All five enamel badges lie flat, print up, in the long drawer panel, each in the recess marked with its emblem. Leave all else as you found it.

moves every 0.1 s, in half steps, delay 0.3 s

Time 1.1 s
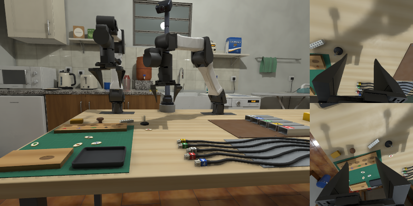C509 R452511426501600501600499505075 L511525429499600502600501501075

hold
R496504480497502499500 L516498498498496501500
R494512448494508500490 L539492495497490503500
R487526410490514502500 L576492497497480503500
R478540368484520504481 L612484495494470507500
R474550336479526506500 L634476490491458510500
R472556321473530509489 L644476488489452511500
R472558317471532510500 L646486492489448511500
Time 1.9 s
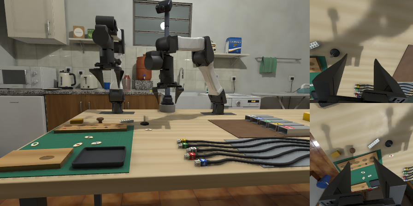C509 R451513420501600501600499502054 L519528431503600505600496506075

R474560316470536510489 L643496495492448507500
R475560318470538510500 L643502500493454505500
R473560319470538510500 L636502500493464505500
R473564323471538510500 L619500501493476505500
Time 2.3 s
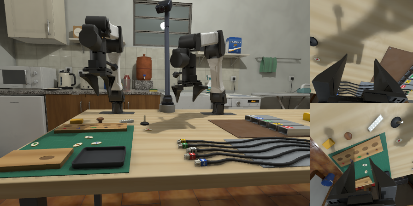C509 R448520401498600495600501492033 L540525430501600503597499525075

R471572330473536509500 L598498501493486505500
R474584362479532506500 L566500503
R477602408488528507500 L538500502495500504500
R481586447490520506500
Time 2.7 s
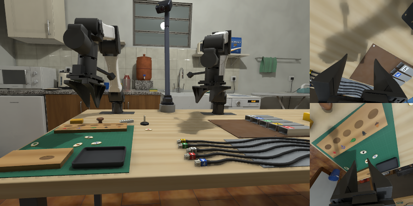C509 R446528378493599484598503478032 L560525431500600502589499545075

R483548468487512505500
R485536480489510505500
R487548488494510502500
R488548492499508503500
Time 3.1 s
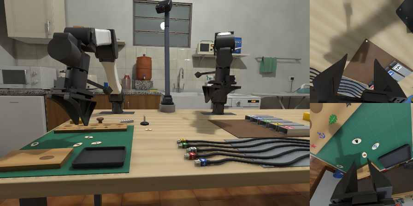C509 R444539365489597479595503468032 L567525431500600501588500548075

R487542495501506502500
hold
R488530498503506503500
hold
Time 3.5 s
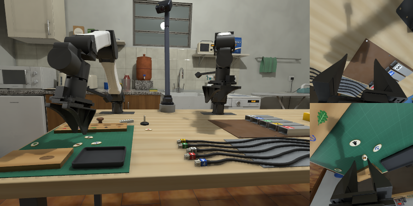C509 R444544364489597477594503467032 L567525431500600501588500547075

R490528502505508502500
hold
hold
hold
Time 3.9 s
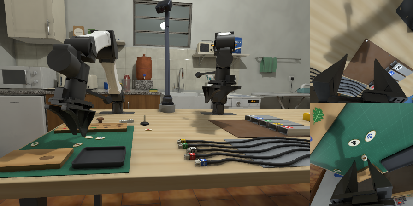C509 R444544363488597476594503466032 L567525431500600501588500547075

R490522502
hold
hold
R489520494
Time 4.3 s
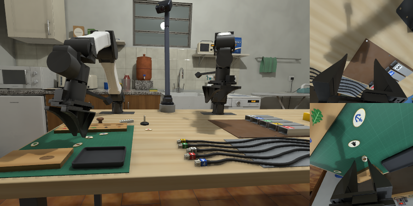C509 R444545363488597477594503465032 L567525431500600501588500547075

R491518484503502501500
R505522470500496500500
R519526457497490497500
R521536472500488496500
R520544490505490496500
R517546499
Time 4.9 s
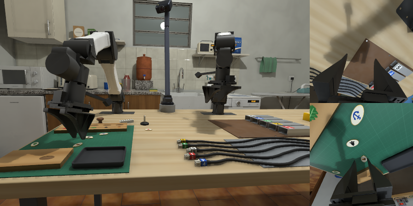C509 R444546361489596476594503466032 L567525431500600501588500547075

R515542500505496496500
R514536498503496497500
R513534501504494498500
R512536504504494498490
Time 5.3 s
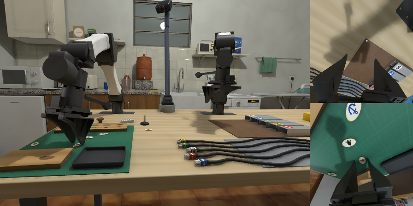C509 R445549359490597477595502468032 L567525431500600501588500547075

hold
hold
hold
R515534505505494496489
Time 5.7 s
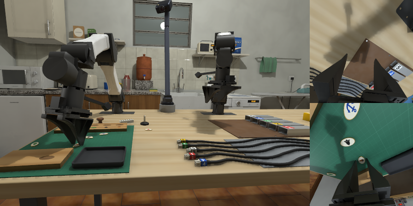C509 R445549359489597476595503468022 L567525431500600501588500547075

hold
hold
hold
hold
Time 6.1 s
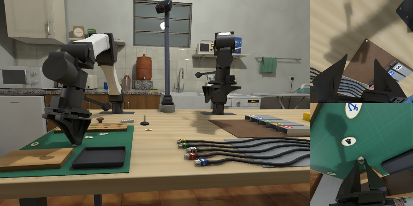C509 R445549358489596475595502468017 L567525431500600501588500547075

R513534512507496497490
hold
hold
R513510510508494499500
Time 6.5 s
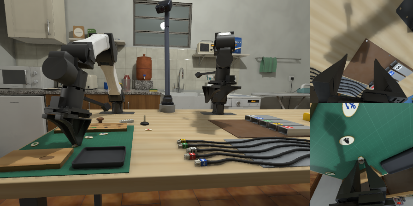C509 R445549358490596474595501468017 L567525431500600501588500547075

R513484512508490499500
R519448531506474498500
R527416550501452497500
R537412558494430496500
R544414564488410496500
R547432567487398495500
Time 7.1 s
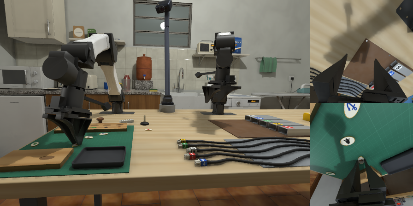C509 R445549359491597477596502471017 L567525431500600501588500547075

R547462561488390496500
R543488558490386497500
R541500559493384499500
R539498564495382498500
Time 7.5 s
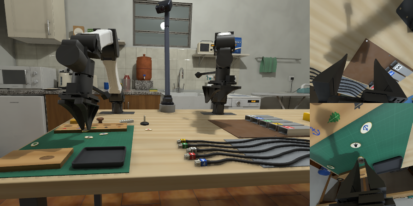C509 R449538369500596473600501504017 L567525431500600501588500547075

R538490567496382495500
R539484564496382495500
R540482566495382493500
R540486570496382495500
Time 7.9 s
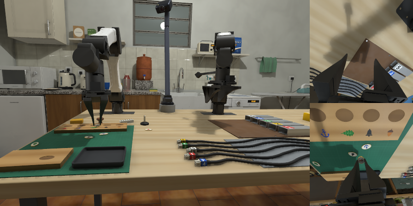C509 R454541380512597479587500549017 L567525431500600501588500547075

R540490577498382494500
R540492583498384494500
R541492585498384494500
R542498587498388494500
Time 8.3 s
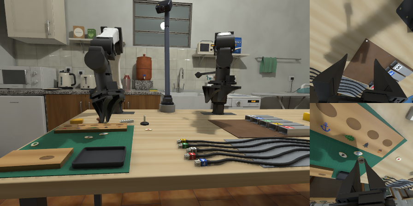C509 R458540388522597486554500584017 L567525431500600501588500547075

R542502587498396494500
R538512567496414495500
R531520544493436494500
R522530523496454495500
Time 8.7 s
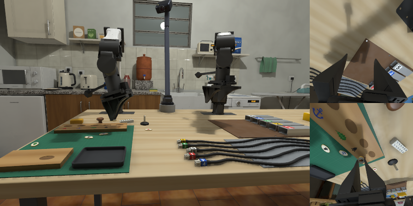C509 R463540398527596498509499600017 L567525431500600501588500547075

R515536511498470496500
R513528501498482496500
R513522499498490496500
R513518499501492497500
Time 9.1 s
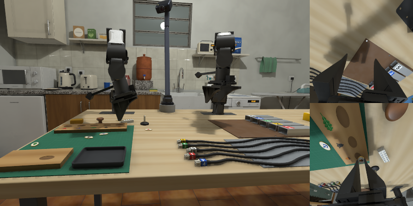C509 R466544406527596507479498598017 L567525431500600501588500547075

R512518502501492497500
R510516504
hold
hold
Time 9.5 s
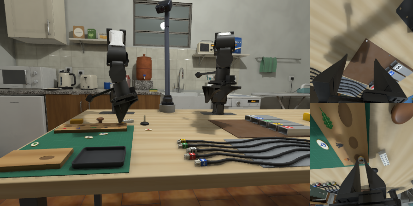C509 R466545405527596506477500597017 L567525431500600501588500547075

hold
hold
hold
hold
R502508499508500499500
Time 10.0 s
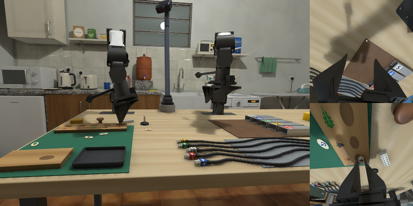C509 R467545405527596506475501597017 L567525431500600501588500547075

R496504491511502500500
R495504487513502499500
R497500482510500498500
R498496486507500497500
R498498496
R500500500
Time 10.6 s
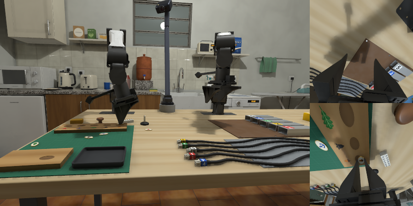C509 R466546404526596509476497597017 L567525431500600501588500547075

R500502500506498498500
R501502497503496497500
hold
hold
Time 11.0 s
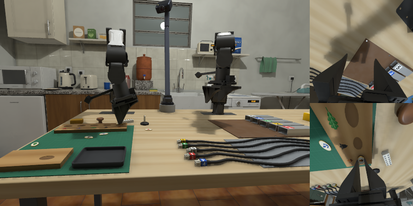C509 R466545404526596511476495597017 L567525431500600501588500547075

hold
hold
hold
R497500493498502501500
R495498489497506503500
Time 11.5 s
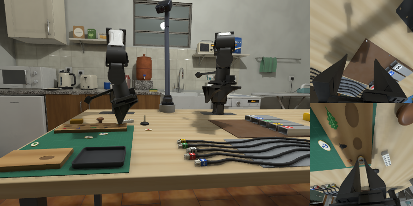C509 R466545403526596511475496597017 L567525431500600501588500547075

R495498487495504504500
R495498487495502504500
hold
R495500489496504502500
hold
R497500488496506502500
hold
R496498491
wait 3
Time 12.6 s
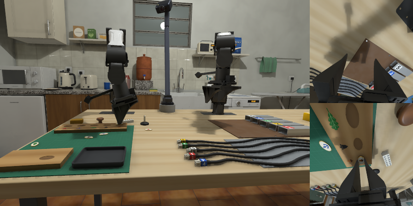C509 R466545403525596510476496597017 L567525431500600501588500547075

hold
R496498491496502502510
hold
hold
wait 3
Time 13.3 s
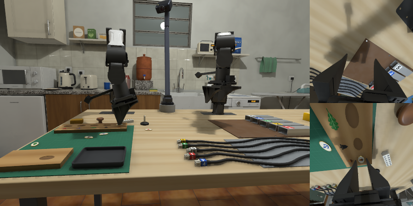C509 R466545403525596510476496597027 L567525431500600501588500547075

R497478493
R501460493495504504503
R534454488495508519500
R572456481494514539500
R609464475491522562500
R632484478491532579500
R615506485492540585500
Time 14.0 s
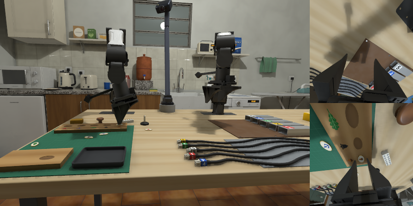C509 R468541402521597508477497597030 L567525431500600501588500547075

R585514496490544582503
R548514500491538568500
R518512506493528552500
R493516509496522538500
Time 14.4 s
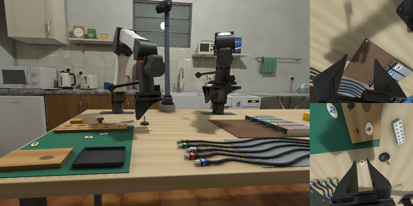C509 R489540396497600503482496598030 L567525431500600501588500547075

R480522510498518527500
R481522508499510518500
hold
hold
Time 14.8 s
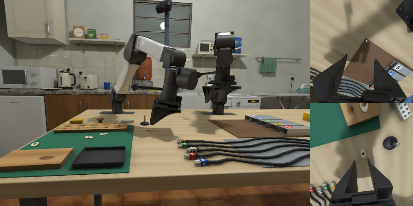C509 R495543397475597502495497600033 L567525431500600501588500547075

R493514503500504506500
hold
R493516505500504506500
hold
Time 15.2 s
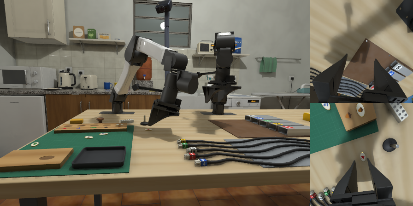C509 R494543397473596501498498600033 L567525431500600501588500547075

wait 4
R493506503497502503500
R493500503496502500500
R492504506
R491508504
R487520499496498502500
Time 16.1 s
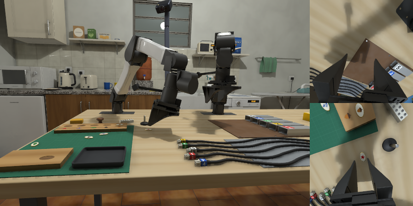C509 R494544397473596502499498600033 L567525431500600501588500547075

R484530492499498503500
R485528491
R489526489496500502500
R489524489498498501500
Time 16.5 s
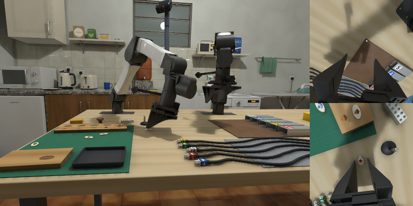C509 R492547399471596504499496600033 L567525431500600501588500547075

R489522489499496503489
hold
R489522494
hold
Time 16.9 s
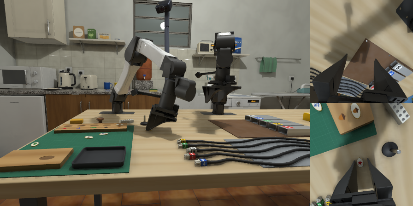C509 R492548399471596503499496600031 L567525431500600501588500547075

R490522496501498502489
hold
R490522496
hold
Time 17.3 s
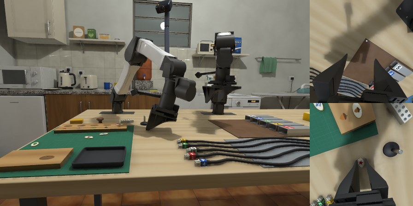C509 R492548398471596502498497600018 L567525431500600501588500547075

hold
R493484492498500501490
R490448491497500497500
R466428497498498501500
R435416499499494503500
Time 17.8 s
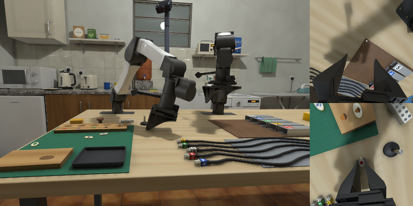C509 R492548398471596502498497600017 L567525431500600501588500547075

R398420494497492499500
R364438491495490498500
R337464491498488501500
R330486485498484501500
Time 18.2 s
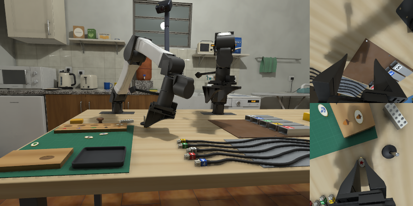C509 R488542398472596502497497600017 L567525431500600501588500547075

R334496479496480500500
R338496478495476498500
R339490475493474499500
R340486475493474499500
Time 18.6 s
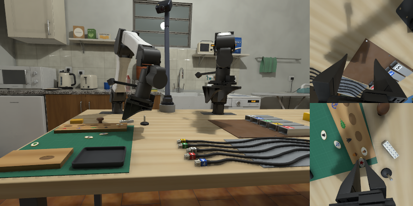C509 R463539400471596505497494600017 L567525431500600501588500547075

R339486475494474500500
R339490477496474500500
R351496479496474502500
R371506481498476501500
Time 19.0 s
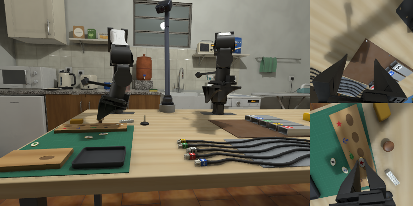C509 R440539399472596504493494600017 L567525431500600501588500547075

R412526486500480500500
R451546490503484497500
R477550492504486494500
R493548492505488496500
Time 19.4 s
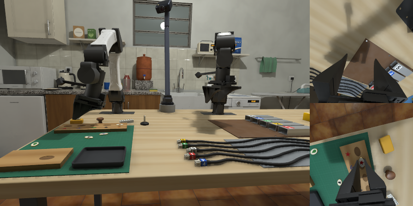C509 R420540399473596503488494599017 L567525431500600501588500547075

hold
R499530498503496497500
hold
R498516501503496497500
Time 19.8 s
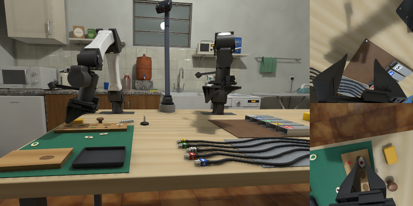C509 R417545398474596502483493598017 L567525431500600501588500547075

hold
hold
hold
R500516504
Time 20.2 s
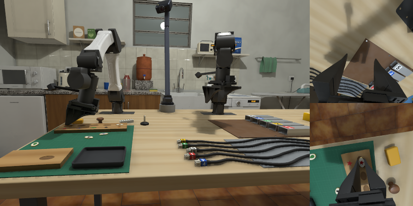C509 R417545397474597502482493598017 L567525431500600501588500547075

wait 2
R496512500501500502500
R491510495500502504500
R491508493500500504500
R491510493
R491508495500500504500
R490508497500502504500
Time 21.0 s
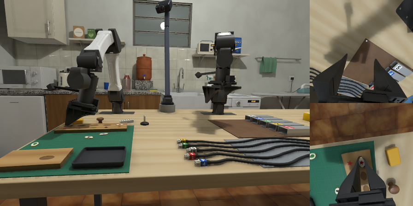C509 R417545397474597501481494598017 L567525431500600501588500547075

R492506497500500504500
R492508497502498504500
hold
hold
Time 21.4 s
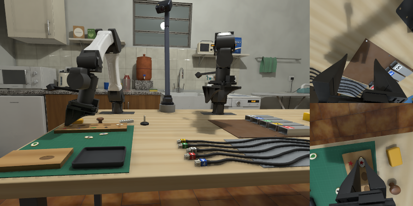C509 R417545396474596500481494598017 L567525431500600501588500547075

hold
hold
hold
R491502504504498505500
R492500507
R491498510504500505500
R491498510504502505500
R493498509504500505500
R492500507506498504500
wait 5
R493500505504498505510
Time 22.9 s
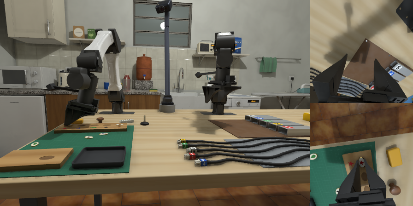C509 R417545396473596501481494598017 L567525431500600501588500547075

hold
hold
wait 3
R494476500499498503500
R494456492496502502500
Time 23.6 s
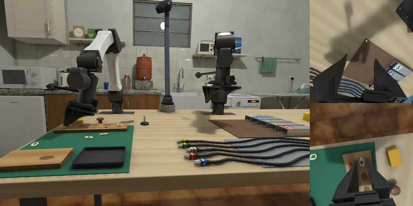C509 R417545396473596501481494598027 L567525431500600501588500547075

R496452474495522493500
R497452451491546482503
R497464430484572472500
R498494432485592463500
R502520447489602457500
R507526458490608454500
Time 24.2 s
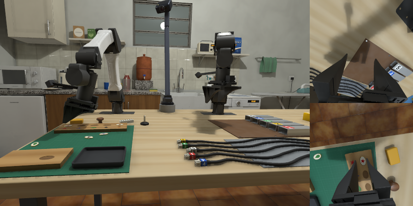C509 R416537389476597497491501600030 L567525431500600501588500547075

R510522457488610455500
R512516450485612454503
R511516443485614454500
R512518439485612454500
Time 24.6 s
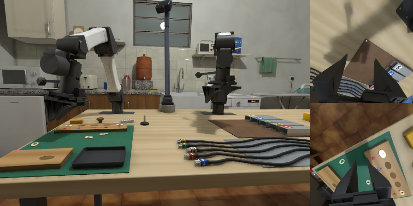C509 R414538379489599496528507596030 L567525431500600501588500547075

R512526435485602459500
R511534437487588462500
R515544457492566471500
R514554475499546477500
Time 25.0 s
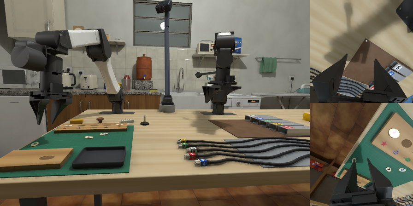C509 R414538369503599486569508572033 L567525431500600501588500547075

R512552487501532482500
R507544491501522487500
R501534491
R497526493500508494500
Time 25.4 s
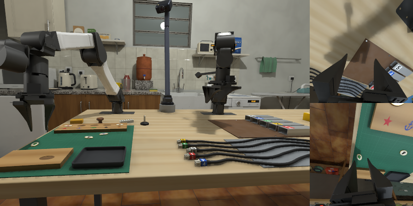C509 R415543364510598481588501547033 L567525431500600501588500547075

R497524497500508496500
R497524499502508495500
hold
hold
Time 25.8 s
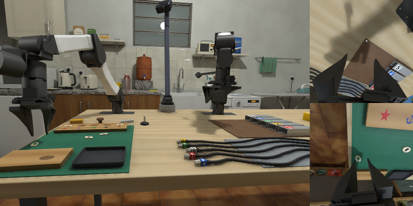C509 R416544363511597479590499544033 L567525431500600501588500547075

hold
hold
hold
R496520495
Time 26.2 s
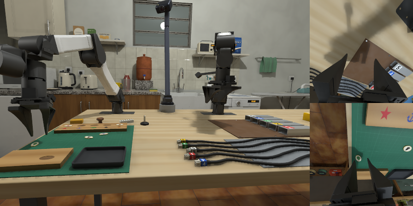C509 R416544362511597479591499542033 L567525431500600501588500547075

R495518489
R493524483
R492528480503504497500
R488540487504506498500
R486550497505506502500
R486552502
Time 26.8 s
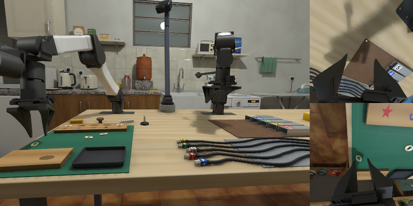C509 R415545360511597478591500542033 L567525431500600501588500547075

R485548500504502505500
R486544503505504502500
R490544506507506501500
hold
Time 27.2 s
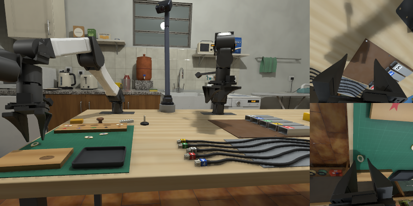C509 R414548359510597478591500542033 L567525431500600501588500547075

hold
hold
R493532509506506500489
hold
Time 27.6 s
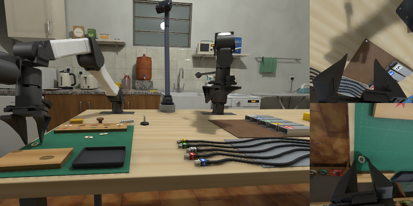C509 R414549358509597478591501542033 L567525431500600501588500547075

hold
hold
R490532508505504502489
hold
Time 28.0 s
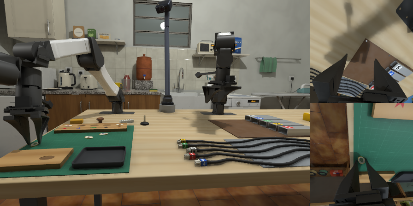C509 R414549359510597478591500541022 L567525431500600501588500547075

hold
hold
R490508506
R489486505504504500490
R491464504
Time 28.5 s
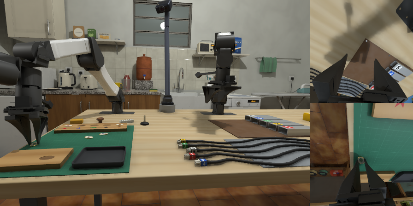C509 R414549359510597478591500541017 L567525431500600501588500547075

R494444507503502501500
R513430516497486499500
R538434541497466497500
R563444574497442497500
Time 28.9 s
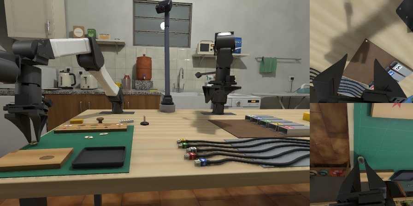C509 R414545358509597477591501541017 L567525431500600501588500547075

R579446597494418496500
R585448597490402496500
R584458584485390495500
R577474583489386494500
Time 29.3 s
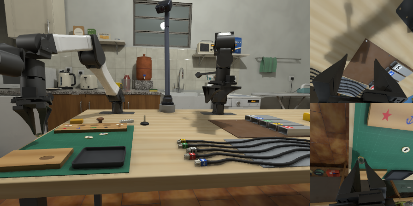C509 R420541370515598484582497558017 L567525431500600501588500547075

R572490591493384492500
R573498598497382493500
R575498599496382491500
R576504590493390492500
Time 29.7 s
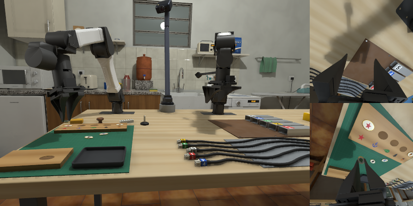C509 R430538382522597490552496586017 L567525431500600501588500547075

R570514575489402494500
R549532556492422497500
R527546534496444502500
R510546509494462502500
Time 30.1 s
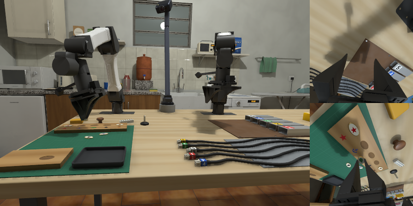C509 R440540398527596505502494600017 L567525431500600501588500547075

R501536493493474503500
R498526490493484503500
R499518492497492503500
R500514496499494503500
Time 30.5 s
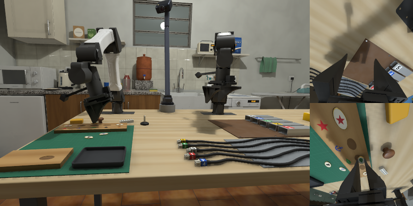C509 R442545402526596510485494599017 L567525431500600501588500547075

R501514497499492503500
hold
hold
hold
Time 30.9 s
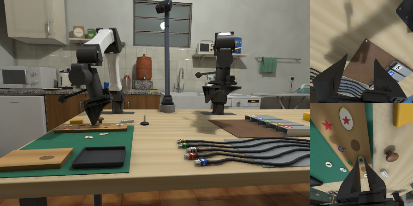C509 R442546400525596508483496599017 L567525431500600501588500547075

hold
hold
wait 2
R505506502501500497500
R509502501500502496500
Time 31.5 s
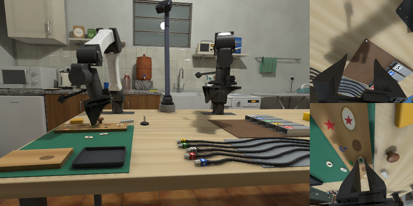C509 R442546400526596507482497598017 L567525431500600501588500547075

R511500500500500494500
hold
R511500500500500494500
R509500501500502496500
R508502499500500496500
R508502499500498496500
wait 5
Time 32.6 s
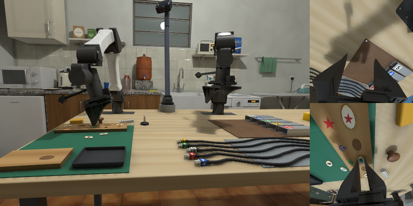C509 R443546400527596507482498598017 L567525431500600501588500547075

R508500503
R507500508502498495500
R508500510505500496500
R508500510505502496500
R508500510505500496500
R507500506503498497500
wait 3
R506500504
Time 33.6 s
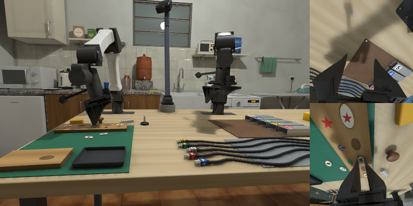C509 R443546400527596507483497598017 L567525431500600501588500547075

hold
hold
R503500497499498498500
R501500491496498500500
R501502491496500500500
R501502491497502499500
R501502493497500499500
R501502493497498499500
hold
hold
hold
hold
hold
R501502493497498499510
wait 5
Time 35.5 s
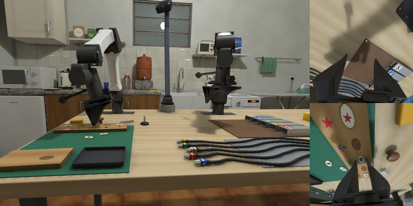C509 R443546400527596507482497598027 L567525431500600501588500547075

R502478495496498500500
R503458490494500502503
R504454468499512520500
R505452439503528540505
R510460414504544563500
R513484404507556579500
R507508417511564584500
R499516434510564582500
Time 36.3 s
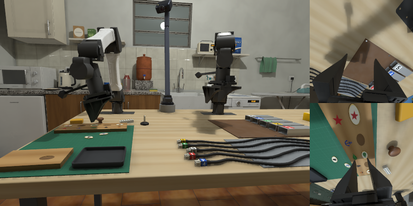C509 R444539393518598504488499599032 L567525431500600501588500547075

R487516453507552569500
R482514471505540554500
R480520493505528539500
R483524505504520526500
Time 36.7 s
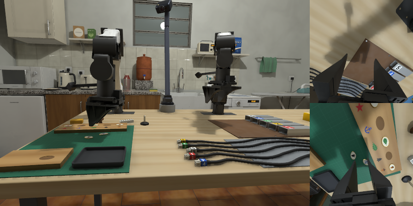C509 R449541378487599506511496599032 L567525431500600501588500547075

R488522507505512517500
R493518505505504511500
R497512503503502507500
R500510504502504506500
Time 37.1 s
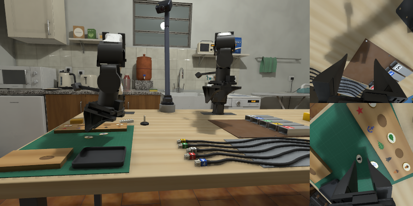C509 R446543376475596509523497597032 L567525431500600501588500547075

hold
hold
hold
hold
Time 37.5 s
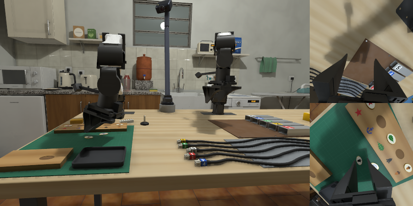C509 R446544377474596509524497597032 L567525431500600501588500547075

hold
R501510491502496504500
R503512481502492504500
R502516478502490504500
R499522477502490506500
R490532487505492507500
R481540495507496506500
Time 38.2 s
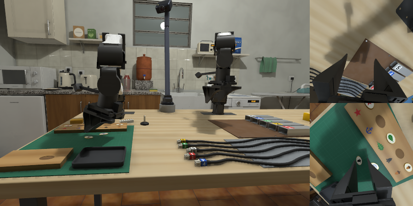C509 R446544376474596509524498597032 L567525431500600501588500547075

R481540497505500507500
R482536499504504505500
R487534499504502505500
R487530501504500505500
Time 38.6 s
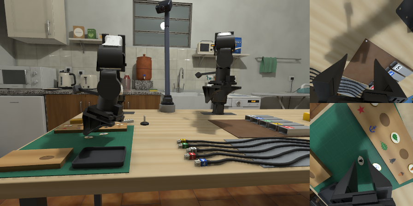C509 R445546375473596510523496597032 L567525431500600501588500547075

R487528501503498503500
hold
hold
R486522503506498504490
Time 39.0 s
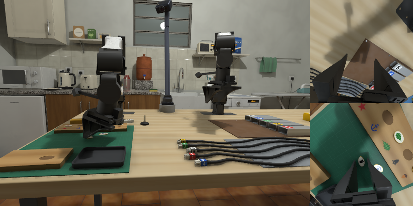C509 R445548374473596510523496597032 L567525431500600501588500547075

hold
hold
hold
R487522501503498503489
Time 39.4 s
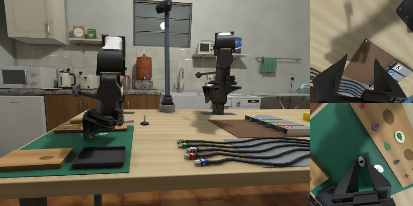C509 R445548374473596510523496597022 L567525431500600501588500547075

hold
hold
hold
R488480498499500503500
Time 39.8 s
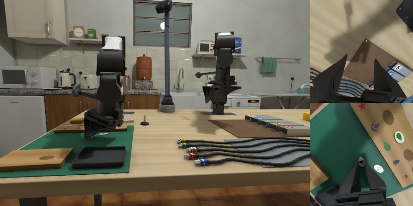C509 R445548374472596510522496597017 L567525431500600501588500547075

R492442497496498502490
R504424516496488500500
R519414542493474499500
R531418580493454499500
R538438619494438500500
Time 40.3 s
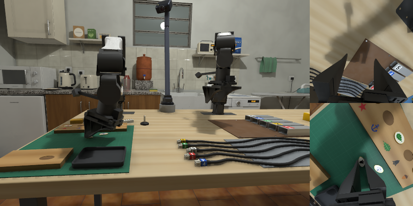C509 R445547375472595511522495597017 L567525431500600501588500547075

R543470625494430500500
R538502608492436501500
R525522567489452500500
R514532529
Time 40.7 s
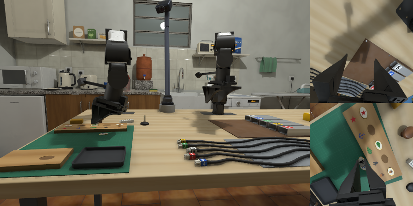C509 R450538394471596505498495600017 L567525431500600501588500547075

R509536501490480502500
R505536487494486502500
R505526485494490502500
hold
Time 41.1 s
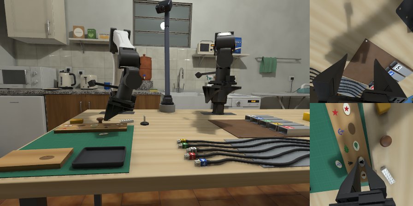C509 R452543403471596501484494598017 L567525431500600501588500547075

hold
R499514498502492504500
R500512500
hold
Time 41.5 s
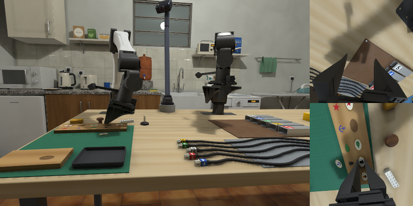C509 R452544401472596497482497598017 L567525431500600501588500547075

hold
hold
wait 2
R502508506504496500500
R506504508507498497500
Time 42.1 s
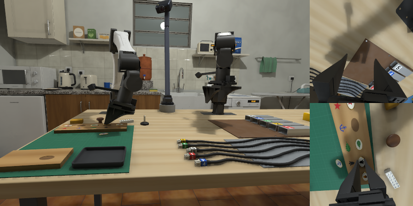C509 R453545401472596497481497598017 L567525431500600501588500547075

R505504511507500495500
R505504511505502496500
R506504508505500496500
R505504507506498498500
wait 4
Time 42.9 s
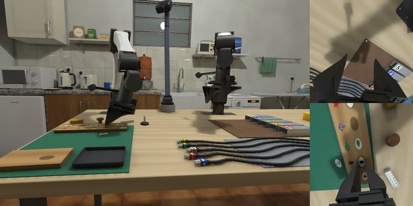C509 R453545401473596498481496598017 L567525431500600501588500547075

hold
R498500501501498502500
R493498499500498504500
R493496499498500505500
hold
hold
R493498499500498504500
R495498498
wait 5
R495498498500498504510
hold
hold
hold
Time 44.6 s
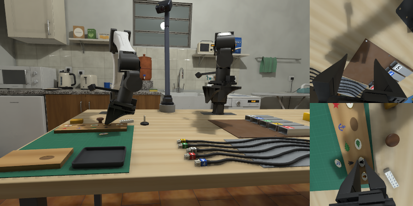C509 R453545401473596498481496598018 L567525431500600501588500547075

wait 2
R496476495497498503500
R498458490496502502500
R499458487498526501500
R501462482499554498500
R502474480499582498500
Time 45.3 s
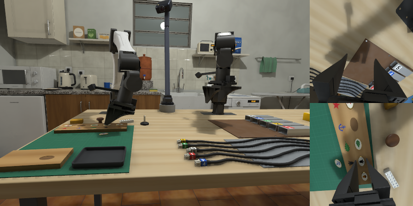C509 R452544401472596499481495598027 L567525431500600501588500547075

R500496489504600498500
R497508503508610499500
R498506512507616501503
R503500512505616502500
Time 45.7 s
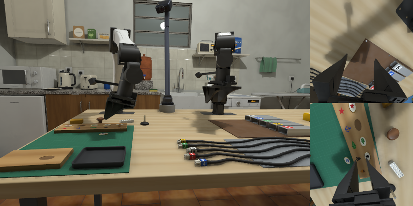C509 R453539395474597502510500600027 L567525431500600501588500547075

R504498509505618502500
R506500510505618502500
R506502510507618501500
R509504511506618500500
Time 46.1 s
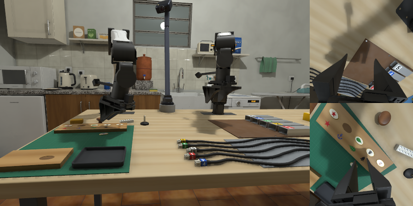C509 R453539393479597513554501584030 L567525431500600501588500547075

R511504511504618500500
R512504508502618499500
R515504505502618499500
R516504498504618498500
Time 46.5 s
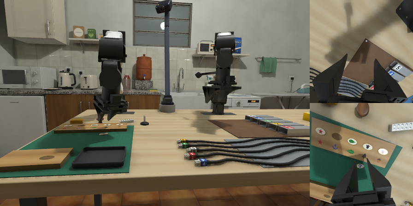C509 R453539392487597520585501553030 L567525431500600501588500547075

R519508492506618500503
R521518487508618499500
R521522487508618499500
R521514483504618498500
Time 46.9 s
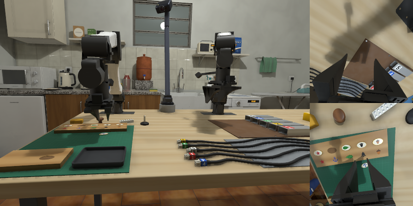C509 R453538392498597523600501507033 L567525431500600501588500547075

R522502476499618498500
R522500474497618499500
R521494468493616499500
R519490462488612498500
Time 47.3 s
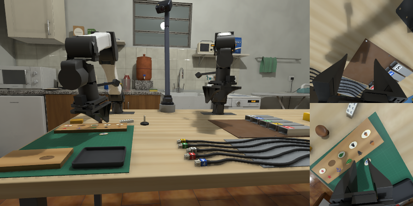C509 R454541390510597524588502453033 L567525431500600501588500547075

R517492458487606499500
R515510462491586499500
R510526468497562499500
R508528473499538498500
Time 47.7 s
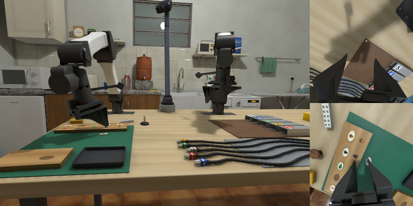C509 R456542389517597518562503422033 L567525431500600501588500547075

R505518481498520496500
R503514486498514496500
R501512493501512497500
hold
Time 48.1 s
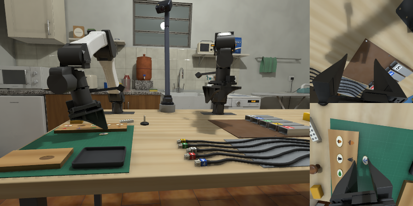C509 R457544386520597512543503410033 L567525431500600501588500547075

hold
hold
hold
hold
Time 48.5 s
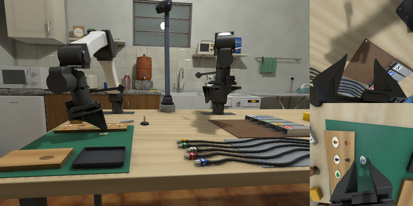C509 R457545385520597511540502409033 L567525431500600501588500547075

hold
R505514491498496496500
R509520485496488495500
R505534491499486498500
R502548499503488503500
R498550501503490503500
R496542502502490504500
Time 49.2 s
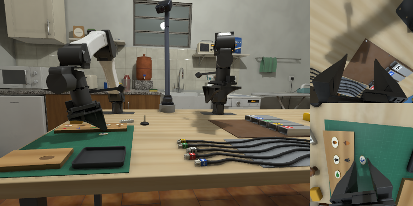C509 R458545385520597511542502409033 L567525431500600501588500547075

R497534503
hold
hold
R499526509505494502489
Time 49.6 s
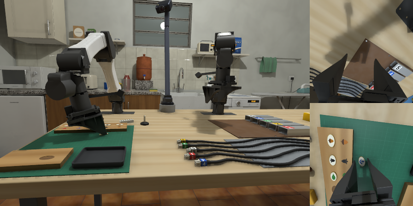C509 R457549384519597512544502410033 L567525431500600501588500547075

hold
hold
hold
R502524504503494501489
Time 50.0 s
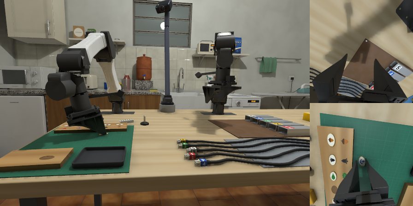C509 R457549384519597512545502411022 L567525431500600501588500547075

hold
R502526504
hold
hold
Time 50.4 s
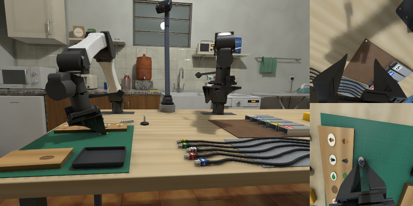C509 R457549385519597512546502411017 L567525431500600501588500547075

R502484499499496503490
R496448500494498502500
R471432518497506503500
R438422538498516505500
R399428554495528509500
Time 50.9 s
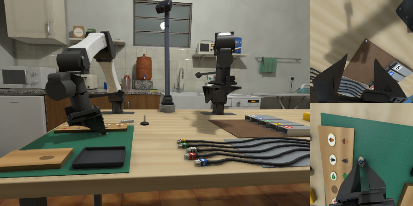C509 R457549385519597513546503411017 L567525431500600501588500547075

R366448568493538509500
R359478577496540510500
R374506573499532509500
R412532553500522506500
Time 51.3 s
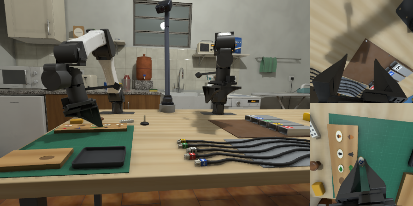C509 R448540389519598508536501407017 L567525431500600501588500547075

R445546534502514506500
R467544516500506504500
R483534505497498503500
R488526498497498503500
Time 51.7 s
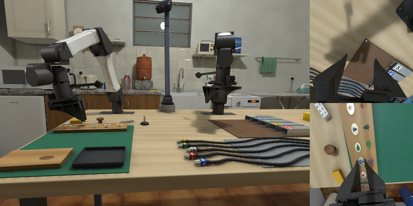C509 R433543400519598509519505402017 L567525431500600501588500547075

R492520497497500503500
R494516502499498503500
R496516506501496502500
hold
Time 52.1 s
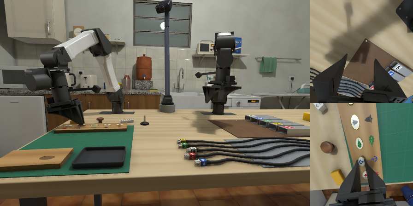C509 R431546400518598507518504402017 L567525431500600501588500547075

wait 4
R502498499497498499500
R506484493492500497500
R506482493491498495500
R506480493490496496500
R505480491
R505482491490500497500
R503482492490498497500
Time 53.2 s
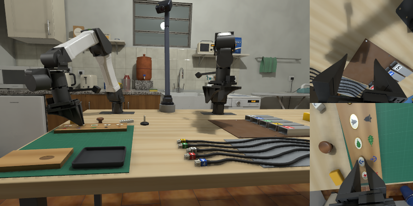C509 R431546399518598506519503402017 L567525431500600501588500547075

R501482493491496499500
hold
hold
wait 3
R499490492
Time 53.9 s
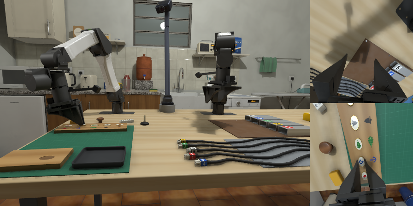C509 R432545399519598506520502402017 L567526431500600501588500547075

R497496493494498500500
R498496490494500500500
R498496490494502502500
hold
R500496494494498500500
R498496494
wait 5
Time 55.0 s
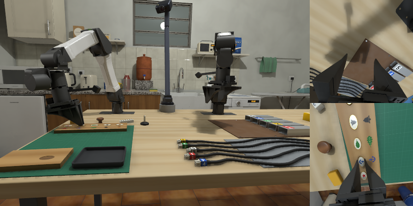C509 R431546399519598505520501402017 L567526431500600501588500547075

hold
R503494501500502500500
R504492505504506498500
hold
R504492505504504498500
hold
R503492503502506499500
hold
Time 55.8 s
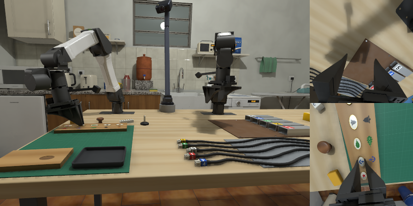C509 R432545399519598505519502402017 L567526431500600501588500547075

hold
hold
hold
hold
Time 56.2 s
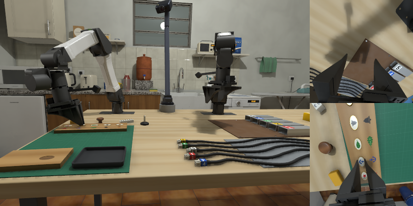C509 R432545399519598506519502402017 L567526431500600501588500547075

R501492502500502500510
hold
hold
hold
hold
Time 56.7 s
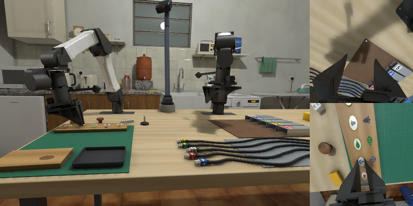C509 R432545399519598506518502402027 L567526431500600501588500547075

hold
R500488500496502521504
R499484498493502540505
R497482497491502547500
R496476495490500543500
R490482491491500532500
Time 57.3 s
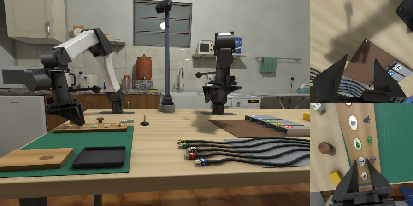C509 R432546399518598506518503402032 L567526431500600501588500547075

R482492494
hold
R491500499499504509500
R495498498498504505500
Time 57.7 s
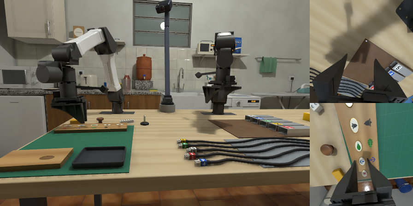C509 R433543399501600503520503402032 L567526431500600501588500547075

hold
R499498498497504503500
hold
hold
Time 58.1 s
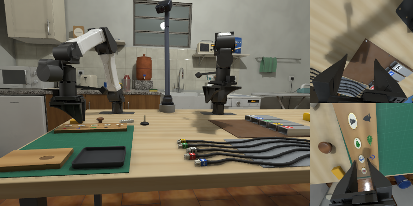C509 R432543399498600503518504402032 L567526431500600501588500547075

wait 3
R493512505503500501500
R489526509507498501500
R487534510
R490540506507500501500
R490542508507498501500
R490538508506496500500
R492528507504496500500
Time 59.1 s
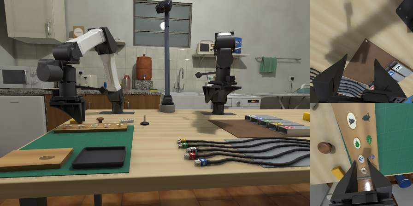C509 R431544399498600504518504402032 L567526431500600501588500547075

hold
hold
R492522507503498501490
hold
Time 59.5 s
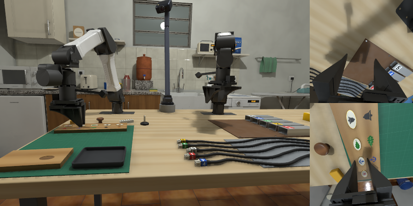C509 R431546399499600505519505402032 L567526431500600501588500547075

hold
hold
R493520509504500500489
hold
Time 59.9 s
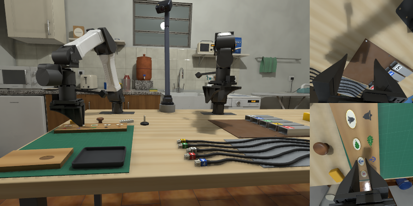C509 R431546399499600504519505402022 L567526431500600501588500547075

hold
hold
R497504503497502499500
R498490496493504499490
R494490492492502497500
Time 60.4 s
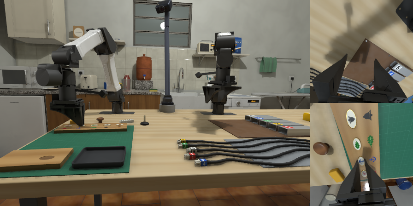C509 R431546399499600504519505402017 L567526431500600501588500547075

R490494487492498497500
R492494490497500497500
R493494494498502496500
R494494496499500498500
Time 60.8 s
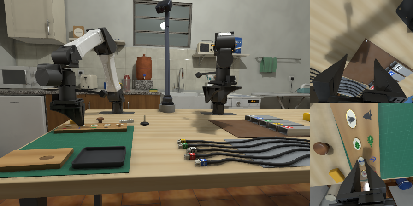C509 R431546399499600504519504402017 L567526431500600501588500547075

R494494496499498498500
hold
hold
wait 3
R487486495495502504500
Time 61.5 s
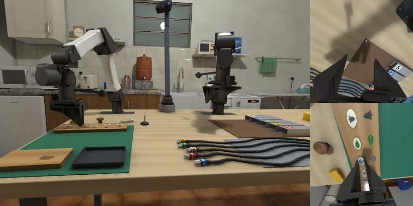C509 R431546399500600504519504402017 L567526431500600501588500547075

R482478492494504507500
R480474493493502509500
R480474493493500509500
R482474492493502509500
R484474492492504507500
R485476491492502506500
R486476493493500505500
hold
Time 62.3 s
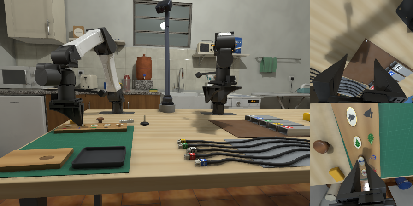C509 R430546399498600504519504402017 L567526431500600501588500547075

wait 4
R499492498499502498500
R511504500503502490500
R514506503504500490500
R514508503504500488500
hold
R510508503503502492500
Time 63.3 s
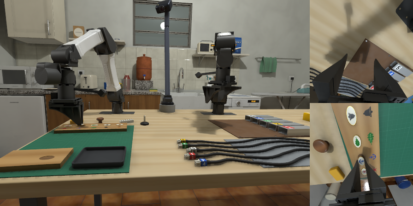C509 R430546399499600504519504402017 L567526431500600501588500547075

R506506504504500494500
R504506505504498494500
hold
hold
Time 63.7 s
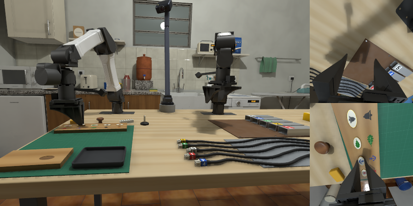C509 R431546399501600504519503402017 L567526431500600501588500547075

hold
R503506503
hold
hold
R503506503503498497510
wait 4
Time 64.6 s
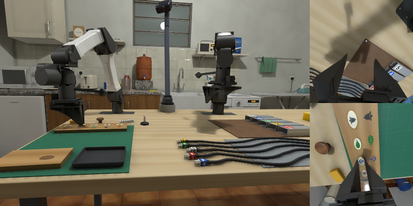C509 R431546399502600504519503402027 L567526431500600501588500547075

hold
R502464499497498497509
R501424497493498499540
R502380499491498499536
R501344497487498501521
R498340505489498505500
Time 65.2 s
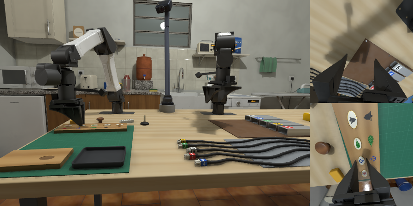C509 R431546399502600504520504402043 L567526431500600501588500547075

R496366517496498506500
R499412529
hold
hold
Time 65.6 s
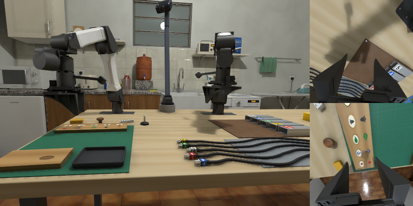C509 R430526396499600496520496402075 L567526431500600501588500547075

hold
hold
hold
hold
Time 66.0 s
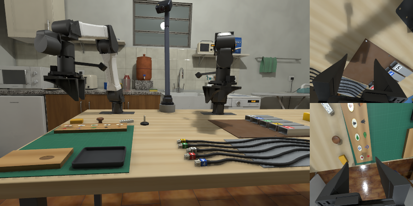C509 R431522399500600500520500402075 L567526431500600501588500547075

hold
hold
hold
hold
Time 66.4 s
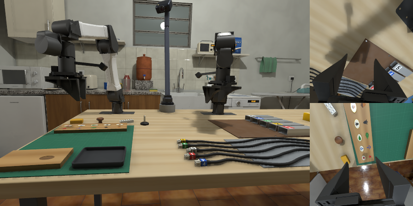C509 R431522400500600501520501402075 L567526431500600501588500547075

hold
hold
hold
hold
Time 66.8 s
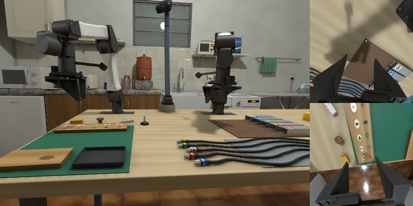C509 R431522400500600501520501402075 L567526431500600501588500547075

hold
hold
hold
hold
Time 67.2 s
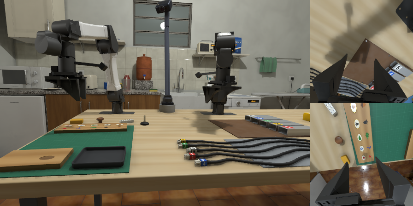C509 R431522400500600501520501402075 L567526431500600501588500547075

done
